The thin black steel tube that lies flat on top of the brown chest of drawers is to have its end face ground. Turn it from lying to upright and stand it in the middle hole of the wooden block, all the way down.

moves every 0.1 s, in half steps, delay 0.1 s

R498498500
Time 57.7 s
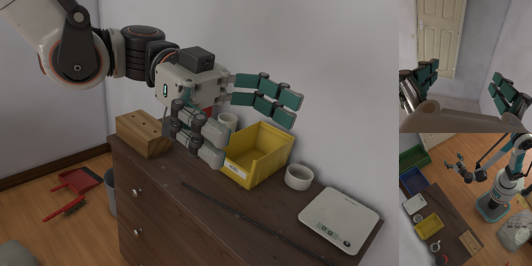C531 R523537322566507425575496566120e407454339

R504506502502500502500
R513518509504498504500
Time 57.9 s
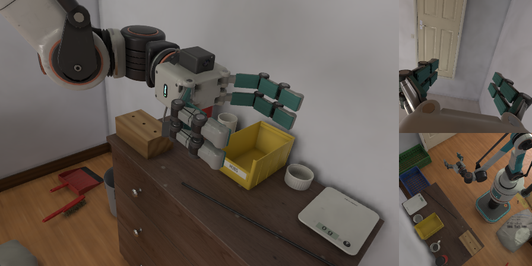C531 R524538322566508425575496566120e408454340

R526536521505498507500
R539556532509498511500
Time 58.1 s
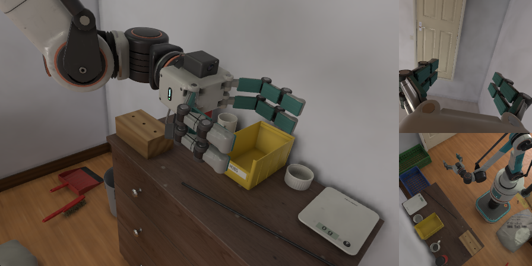C531 R527542325567511426574497567120e412455341

R548570543513496513500
R551574548514494516500
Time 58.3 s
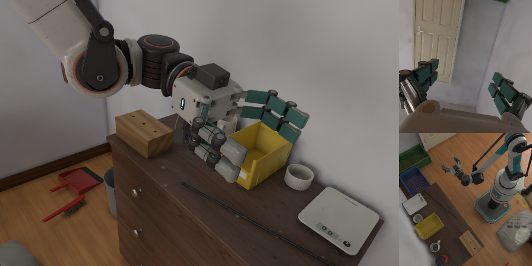C531 R532550329567517427574498567120e419458345

R549576549514494516500
R549576551512494515500
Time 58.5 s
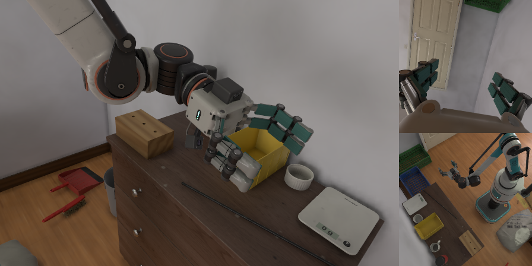C531 R538559335567524430573498569120e426461348

R549576555512494515500
R546574559514492518500
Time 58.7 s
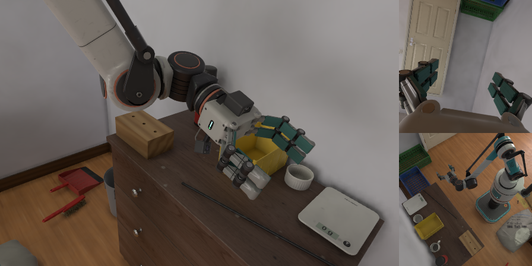C531 R544568341567531432571500570120e433466352

R544572561514492516500
R544572561514492516500
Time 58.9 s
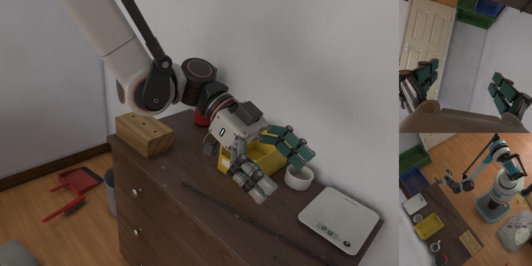C531 R549576348567538436569500572120e438470356

R544572563514492516500
R542572565514492516500
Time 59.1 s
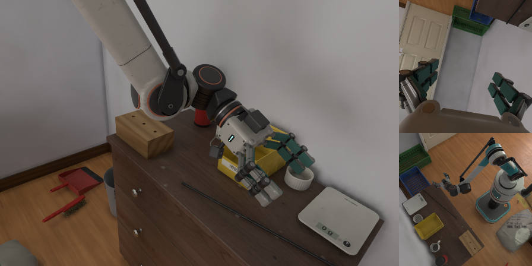C531 R554585355566545440567501574120e443474359

R539570568514490516500
R537570570514490516500
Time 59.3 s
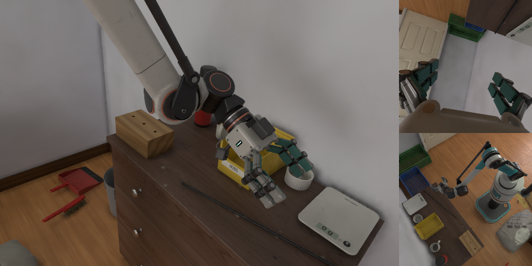C531 R559593363565552444565501576120e448479362

R535568572512490515500
R535566572512490515500
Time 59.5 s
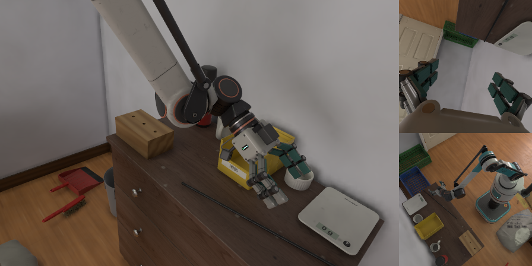C531 R563601371563558449562501578120e452485366

R533562568513490513500
R528554561513492513500
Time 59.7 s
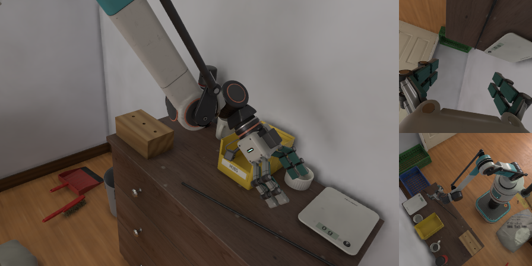C531 R567608378562563453559501580120e455490368

R519538548509494509500
R511522531506494505500
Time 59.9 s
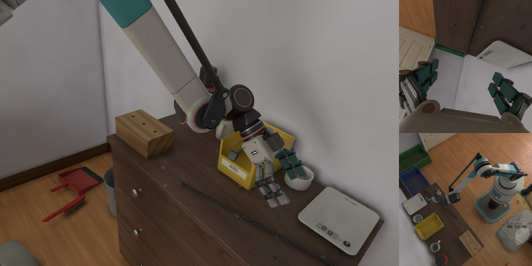C531 R570613384560567457558501582120e458494371

R502510516504496502500
R501504506504498502500
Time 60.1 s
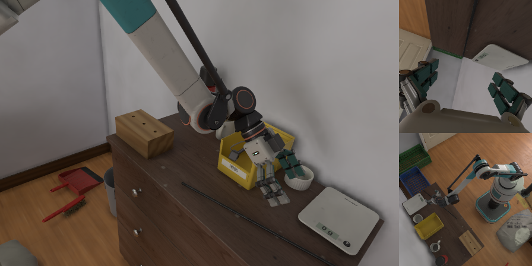C531 R570615386560568459556500583120e458495371

R500500502
hold
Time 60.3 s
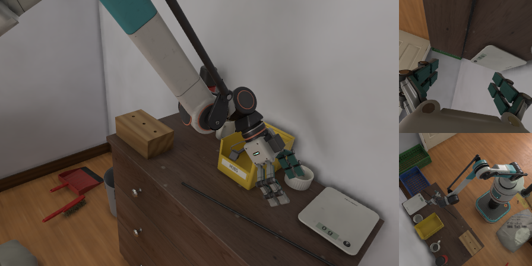C531 R571616387560569459556500583120e458495371

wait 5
R496496500
R496494500
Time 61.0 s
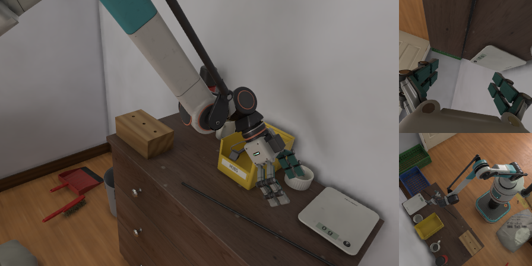C531 R571615387560569460556500583120e458495371

hold
hold
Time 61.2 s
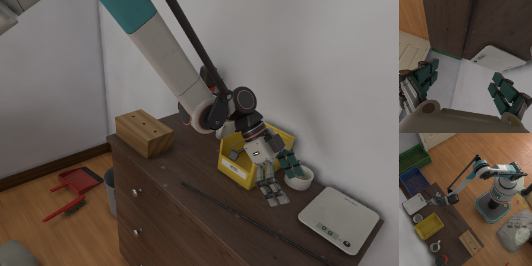C531 R570615387560569460556500583120e458495371

R496498500500500500473
R488510501
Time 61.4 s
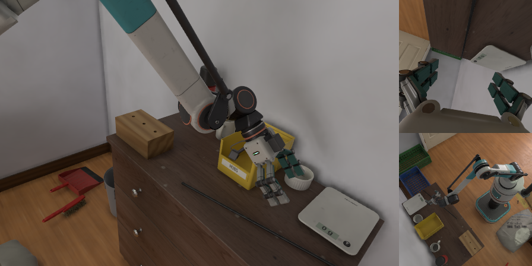C531 R570615387560569460556500583120e458495371

R477526506500500500460
R463546510500500500461
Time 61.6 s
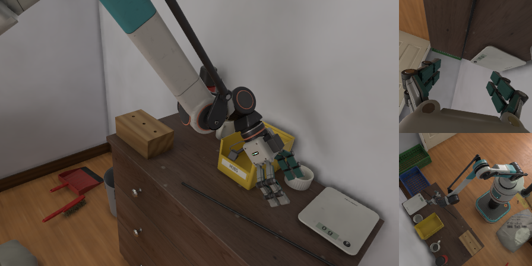C531 R569617387560569460556500583093e458496372

R450560515
R446562515
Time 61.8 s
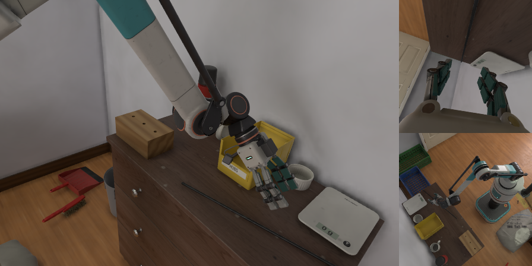C531 R564623388560569460556500583066e459499375

R450556513
R465542508502500502500
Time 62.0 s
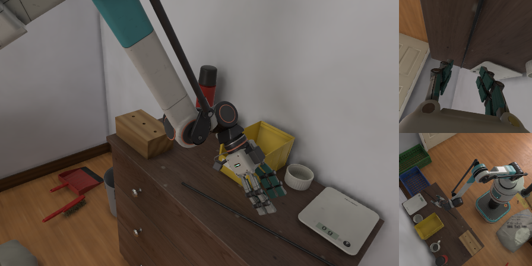C531 R559630390560569460556500583066e460503378

R479524506
R488510501
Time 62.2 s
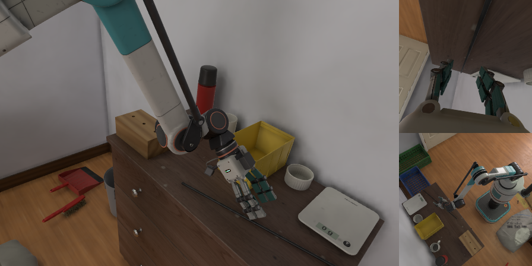C531 R556635391560569460556500583066e460504379

R494504499
hold
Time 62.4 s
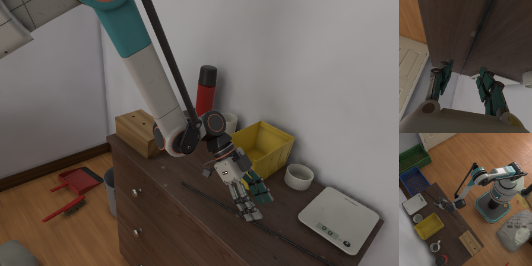C531 R555636391560570460556500583066e460505379

R498498500
hold
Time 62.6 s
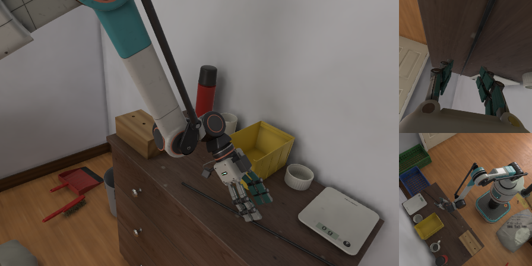C531 R554636391559570460556500583066e460505379

hold
hold
R504506496500500500461
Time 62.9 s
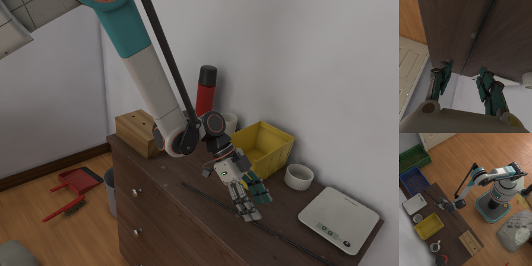C531 R554636391559570460556500583066e460505379

R509518495
R509526495
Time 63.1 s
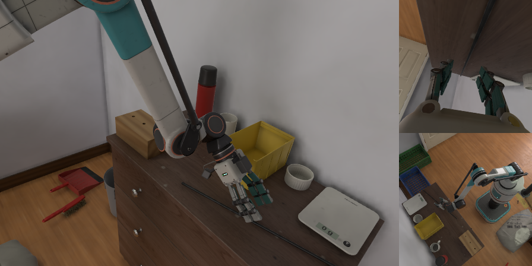C531 R555638391559570460556500583055e461507380

R506526497
R504522498
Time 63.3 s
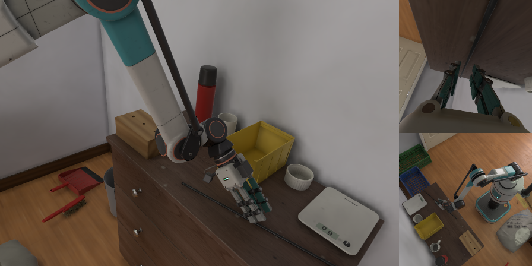C531 R556642391559570460556500583027e463510380

R502520498
R500514498
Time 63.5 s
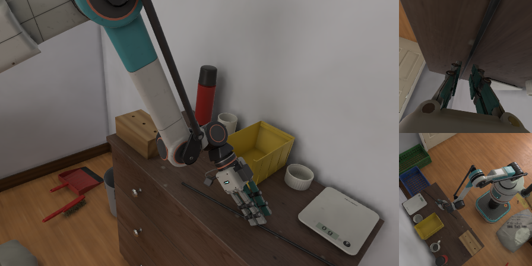C531 R557644390559570460556500583027e464512380

R500510500
R498506500
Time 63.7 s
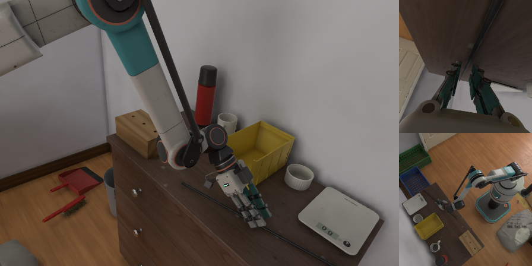C531 R557646390559570460556500583027e464513381

R498504500
hold
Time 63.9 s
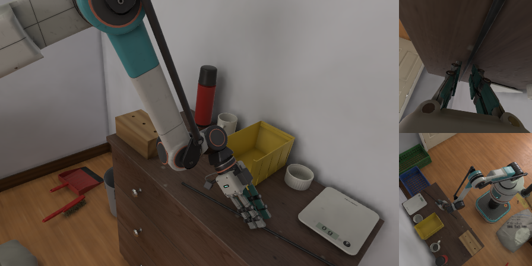C531 R557646390560570460556500583027e464514381

hold
R498502500500500500490
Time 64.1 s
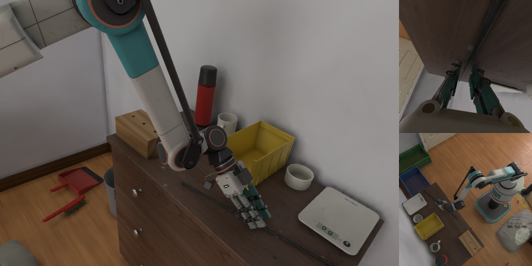C531 R557646390560570460556500583027e464514381

R498502500500500500490
R498502500500500502490
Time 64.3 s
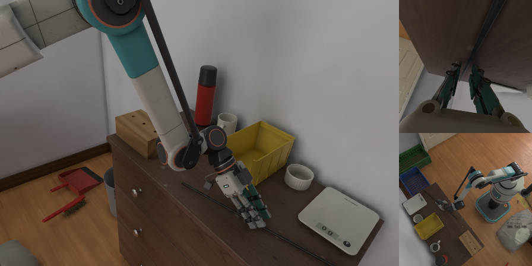C531 R557646390560569460556500583018e464514381

R500500498500500502482
hold
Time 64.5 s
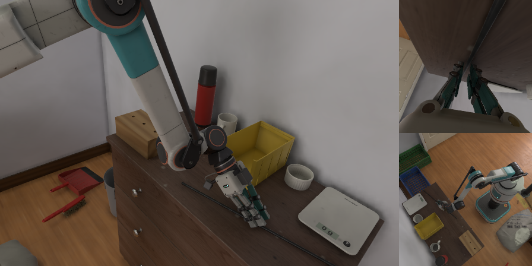C531 R557646391559570460556500583007e465514381

hold
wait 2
R498492500
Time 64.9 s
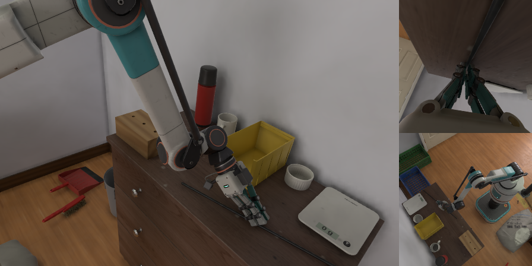C531 R557646391559570460556500583007e465514381

R498478500
R496456502502502500500
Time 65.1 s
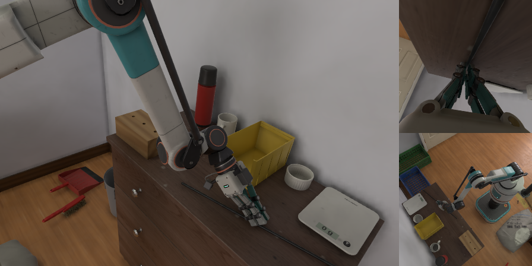C531 R557646391559570460556501583007e464513381

R492436503504502500500
R485418511508502503500
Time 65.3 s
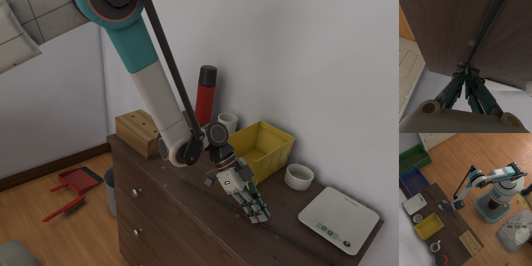C531 R557640391558571460557500582007e462507379

R476402518512504505500
R469396525513508507500
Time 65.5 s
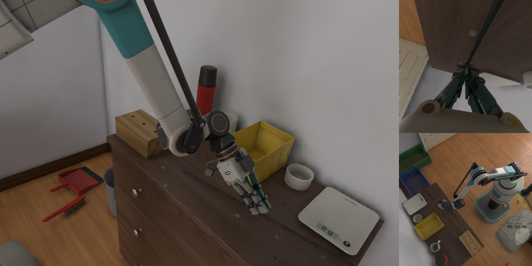C531 R555631392557573462557498582007e456497377

R465398531515508508500
R460400534519508510500
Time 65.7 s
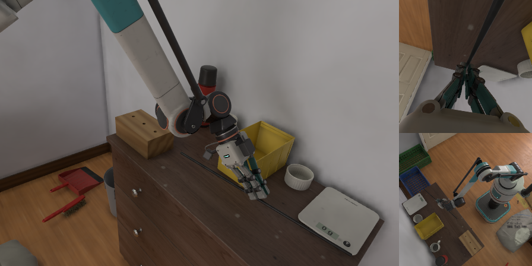C531 R551619396553577464560496580007e450488374

R456404538521510510500
R454408541523512512500
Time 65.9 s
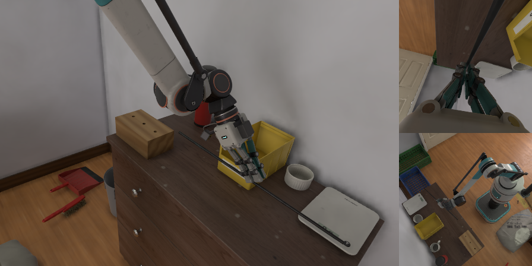C531 R547609400548582469563492577007e443480370

R449412545525512515500
R447414547527512515500
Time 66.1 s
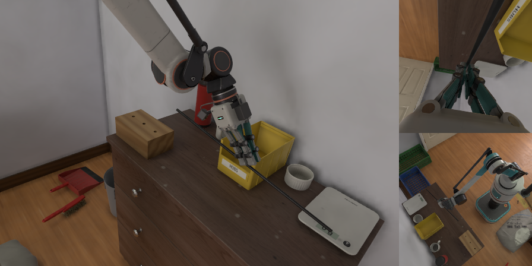C531 R541599405543587474567489573007e437473367

R443418548529512515500
R440422552531514515500
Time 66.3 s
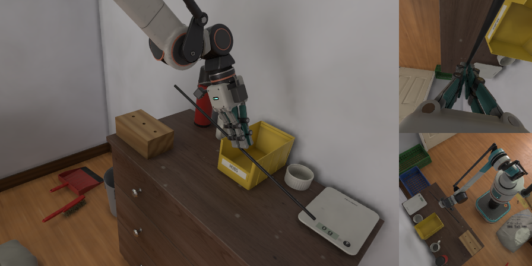C531 R535590410537591481571486569007e430468363

R438428556531514515500
R436436558530514517500
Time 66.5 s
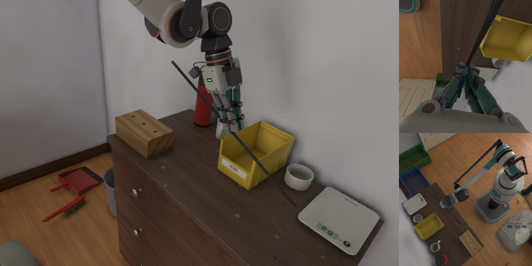C531 R529581416530595490576483563007e425464360

R434440558532514517500
R436446556532514517500
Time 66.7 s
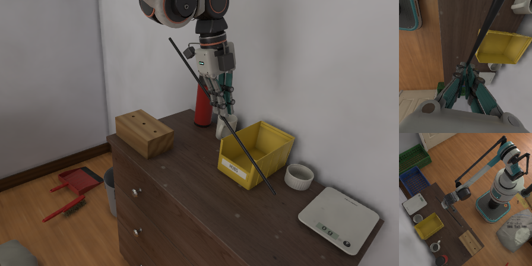C531 R521575422524597499580481557007e420461357

R436450556532514517500
R434452558532516517500
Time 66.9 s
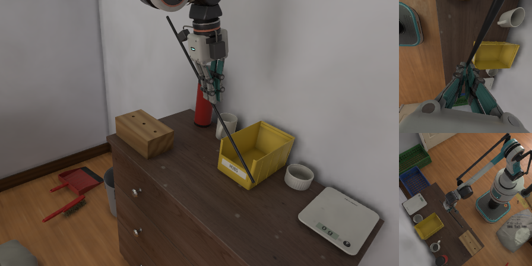C531 R514569429518598509584480550007e416459355

R434456559532516517500
R434462559532514517500
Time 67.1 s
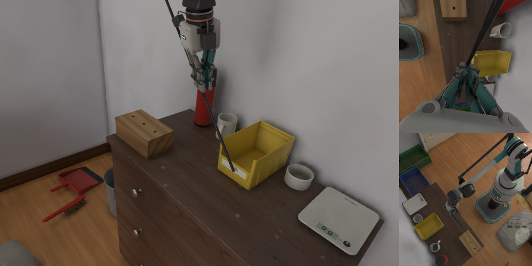C531 R507564435512597520589480542007e412457353

R434466559532514517500
R434472559532514517500
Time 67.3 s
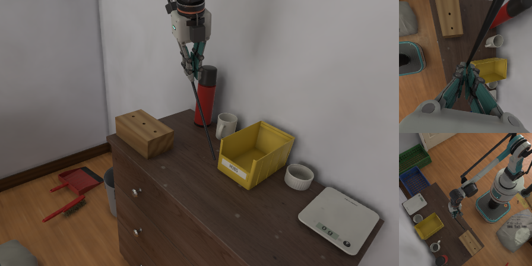C531 R500560442507595531592482535007e408456351

R433478561532514519500
R433488561532514519500
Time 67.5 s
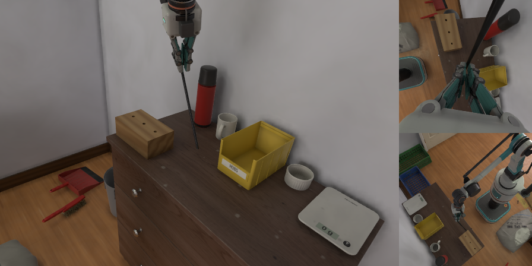C531 R492557448503591541595484528007e406455349

R433498561532514517500
R431506561534516518500
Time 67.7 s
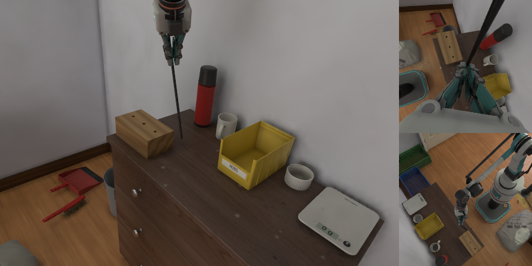C531 R485557455499586552597488521007e404454349

R431516561532516517500
R438524556529512515500
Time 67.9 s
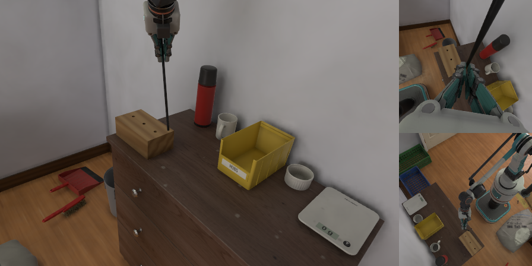C531 R477558462498579562599492514007e403454350

R451528545525510513500
R467526531517508510500
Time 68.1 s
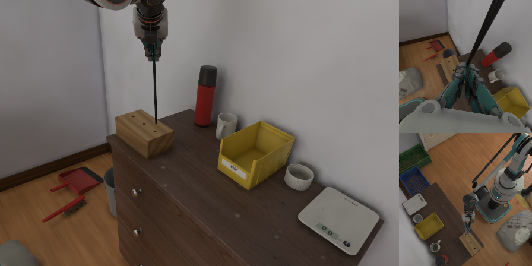C531 R471561468496572569600497509007e404455352

R480520516509504507500
R491514505
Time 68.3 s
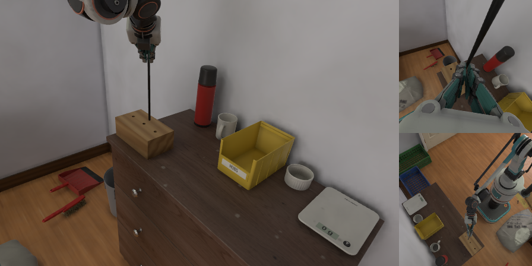C531 R467564472496568573600499506007e405456354

R498504500502500500500
hold
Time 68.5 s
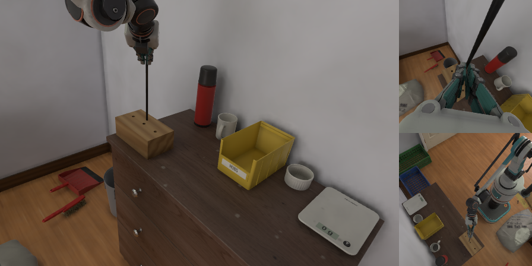C531 R467565472496567574600500506007e406456355

hold
hold
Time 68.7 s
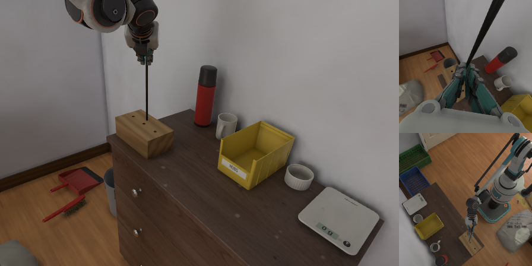C531 R467565472496567574600500506007e406456355

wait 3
R501498494
hold
hold
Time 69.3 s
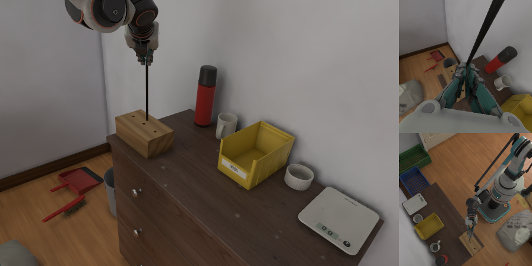C531 R467565472496567574600500506007e406456355

hold
R494500503
R487502507
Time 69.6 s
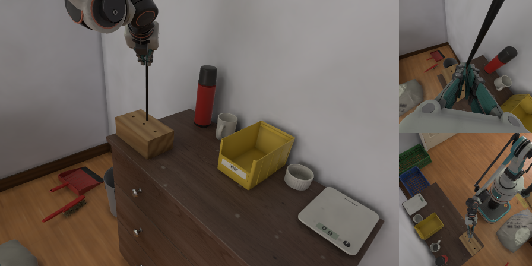C531 R467565472496567574600500506007e406456355

R485506507
R487508505
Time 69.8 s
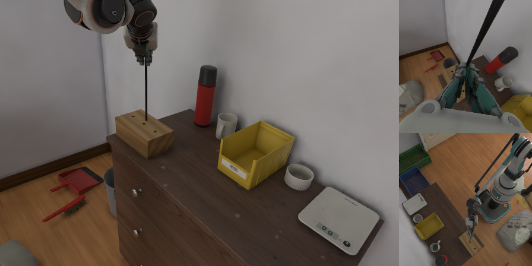C531 R465566473496567574600500506007e406456356

R494508501
R498508498
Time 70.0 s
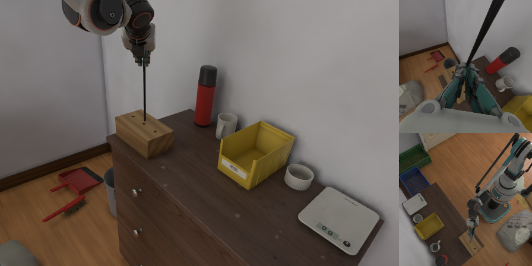C531 R464568474496567574600500506007e406457357

R498506496
R498506496
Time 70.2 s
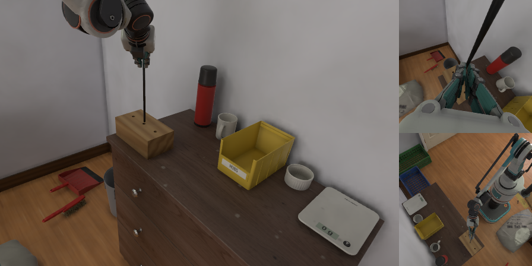C531 R464569474496567574600500506007e407457357

R498506496
R500506496
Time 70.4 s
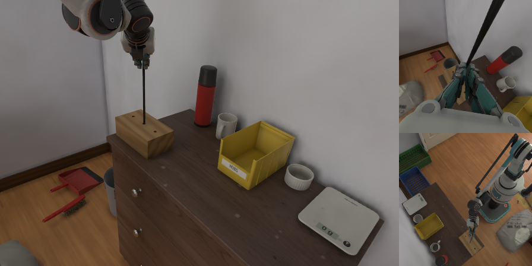C531 R464570474496567574600500506007e407457358

R500506496
R500504496
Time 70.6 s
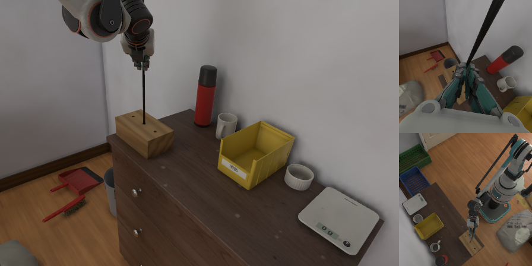C531 R464571474496567574600500506007e408457358

R500502498
R500500498
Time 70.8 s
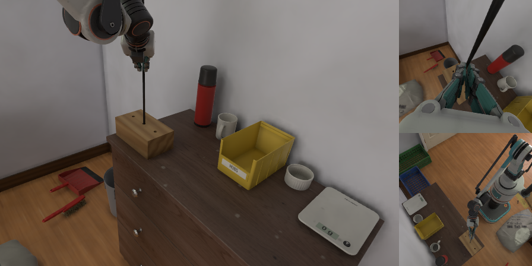C531 R464572474496567574600500506007e408458359

hold
hold
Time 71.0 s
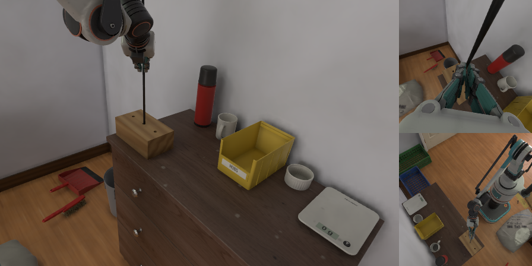C531 R464572474496567574600500506007e408458359

R498498500
R498498504496500500500
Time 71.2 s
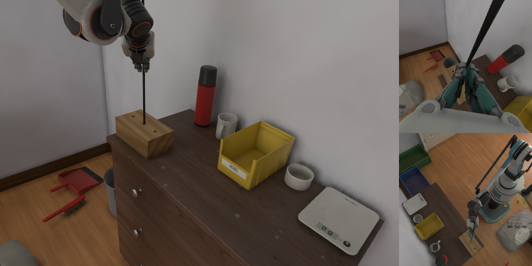C531 R464572474496567574600500506007e408458359

R499500510494500499500
R499500514494500499500
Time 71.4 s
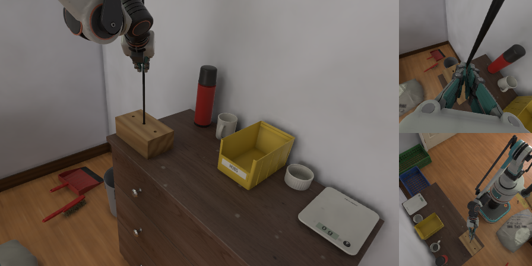C531 R464572476496569572600500506007e408458360

R497500512494500499500
R497500506
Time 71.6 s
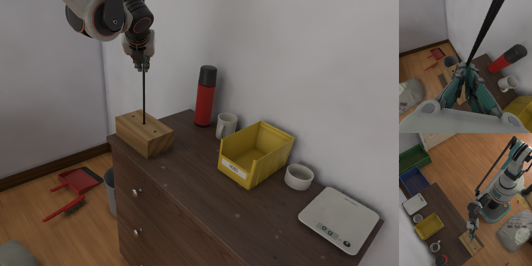C531 R463573477496571571600500506007e408458361

R500508500498500500500
R502518498
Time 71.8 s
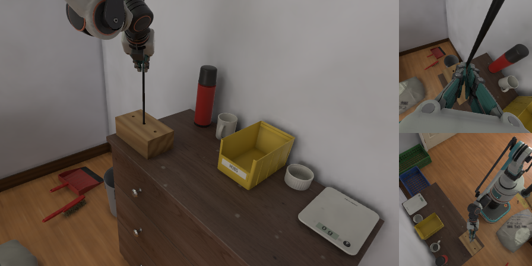C531 R463574478496571570600500506007e409459362

R500528498
R500534496
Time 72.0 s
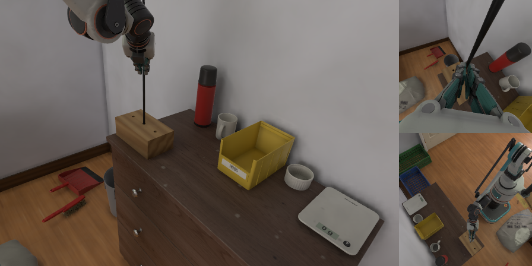C531 R463577478496571570600500506007e410460364

R500532496
R500526496
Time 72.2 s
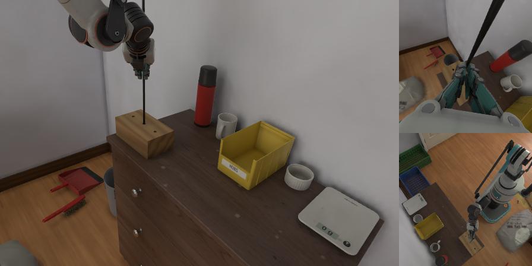C531 R463581478496571570600500506007e412461366

R498518496
R498510498
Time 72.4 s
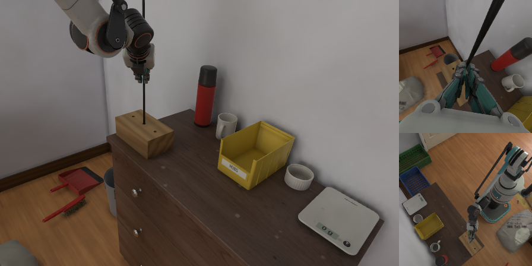C531 R463584478496571570600500506007e413462367

R500506498
R500504496
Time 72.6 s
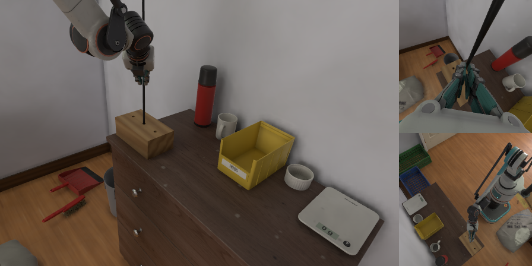C531 R463585478496571570600500506007e414463368

R500504496
hold
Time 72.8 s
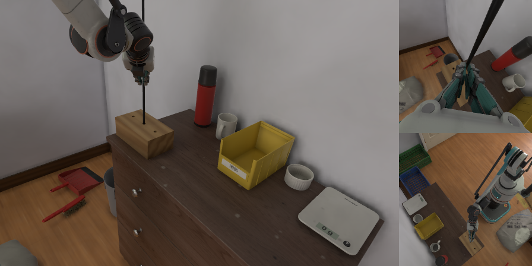C531 R463585478496571571600500506007e414463368

hold
R500504500498500500529
hold
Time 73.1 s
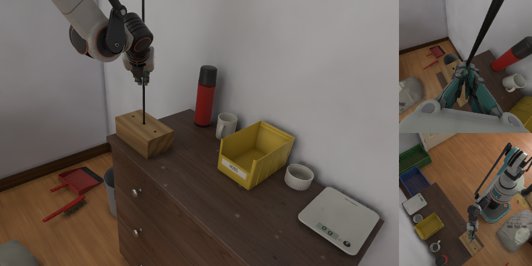C531 R463585478496570571600500506007e414463368

R500504498
hold
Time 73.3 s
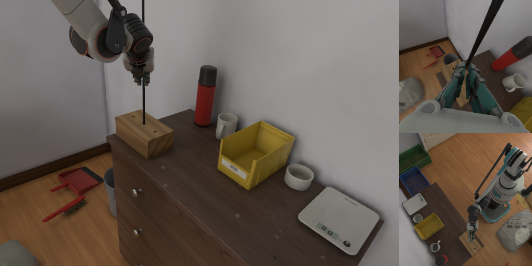C531 R463586478496571571600500506028e414463369

hold
hold
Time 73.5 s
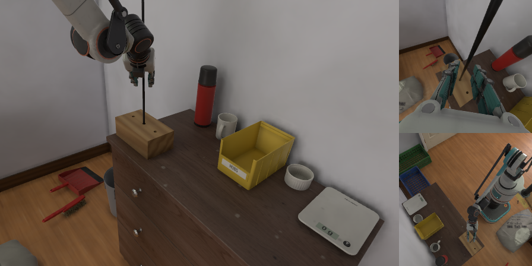C531 R463586478496571570600500506036e414463369

R501494490500500500536
R502490480
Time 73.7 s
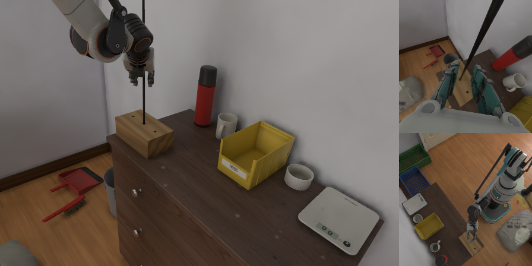C531 R463586478496571570600500506039e414463368

R502480462500500500540
R502472442500500500527
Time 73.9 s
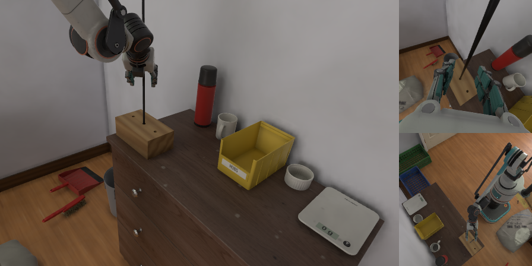C531 R464584475496571570600500506077e413461365

R501466430500500500536
R504464424
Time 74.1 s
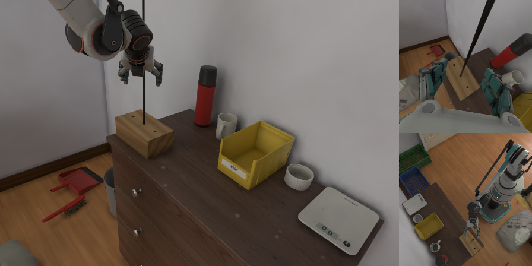C531 R464581468496571570600500506099e410458360

R503466428
R503470434
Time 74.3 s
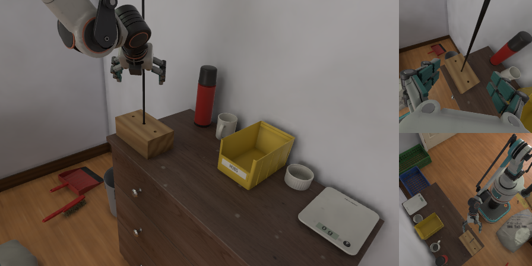C531 R464577460496571570600500506120e407456353

R503476450
R501484466
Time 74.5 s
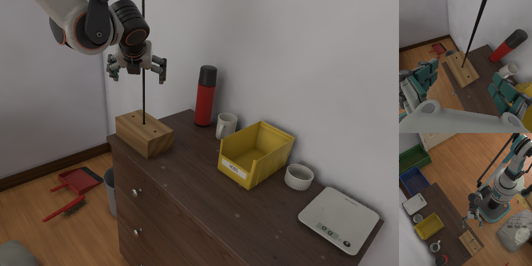C531 R464574454496571570600500506120e404454349

R500490482
hold
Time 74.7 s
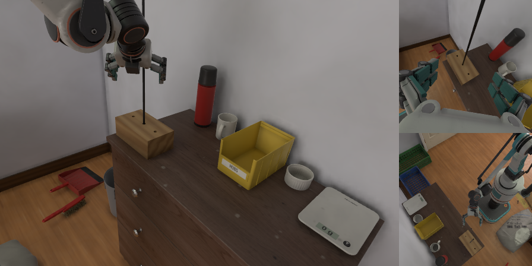C531 R465573451496571570600500506120e403454348

hold
hold
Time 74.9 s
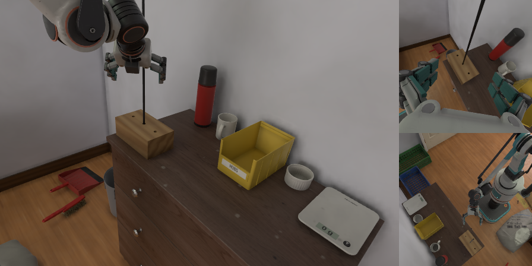C531 R465573451496571570600500506120e403454348

R500498496
hold
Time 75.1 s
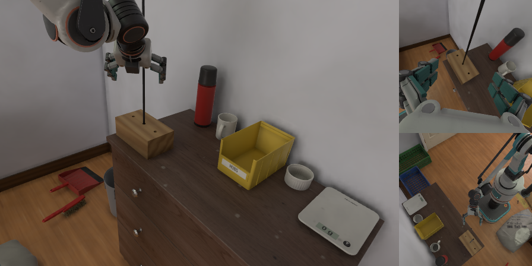C531 R465573451496571570600500506120e403454348

hold
hold
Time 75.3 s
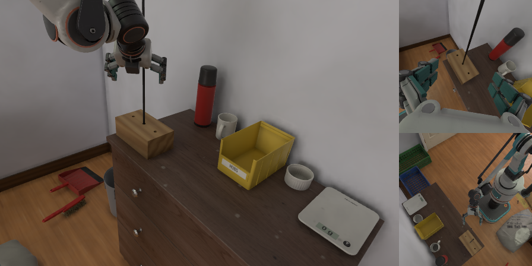C531 R465573450496571570600500506120e403454348

hold
hold
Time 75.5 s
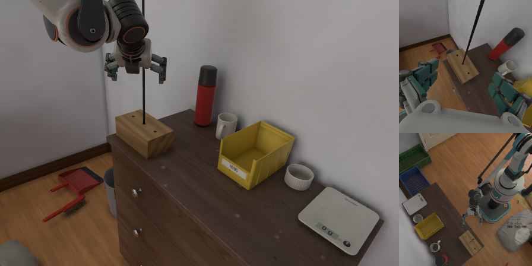C531 R465573450496571570600500506120e403454348

hold
hold
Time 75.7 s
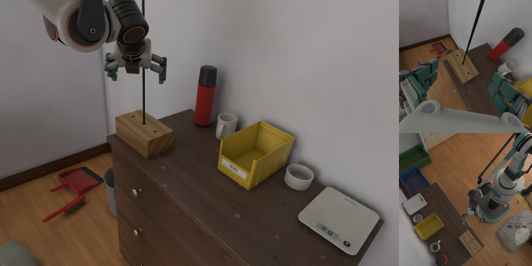C531 R465573450496571570600500506120e403454348

hold
hold
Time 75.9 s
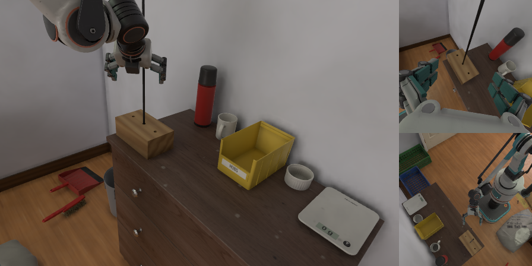C531 R465573450496571570600500506120e403454348

done
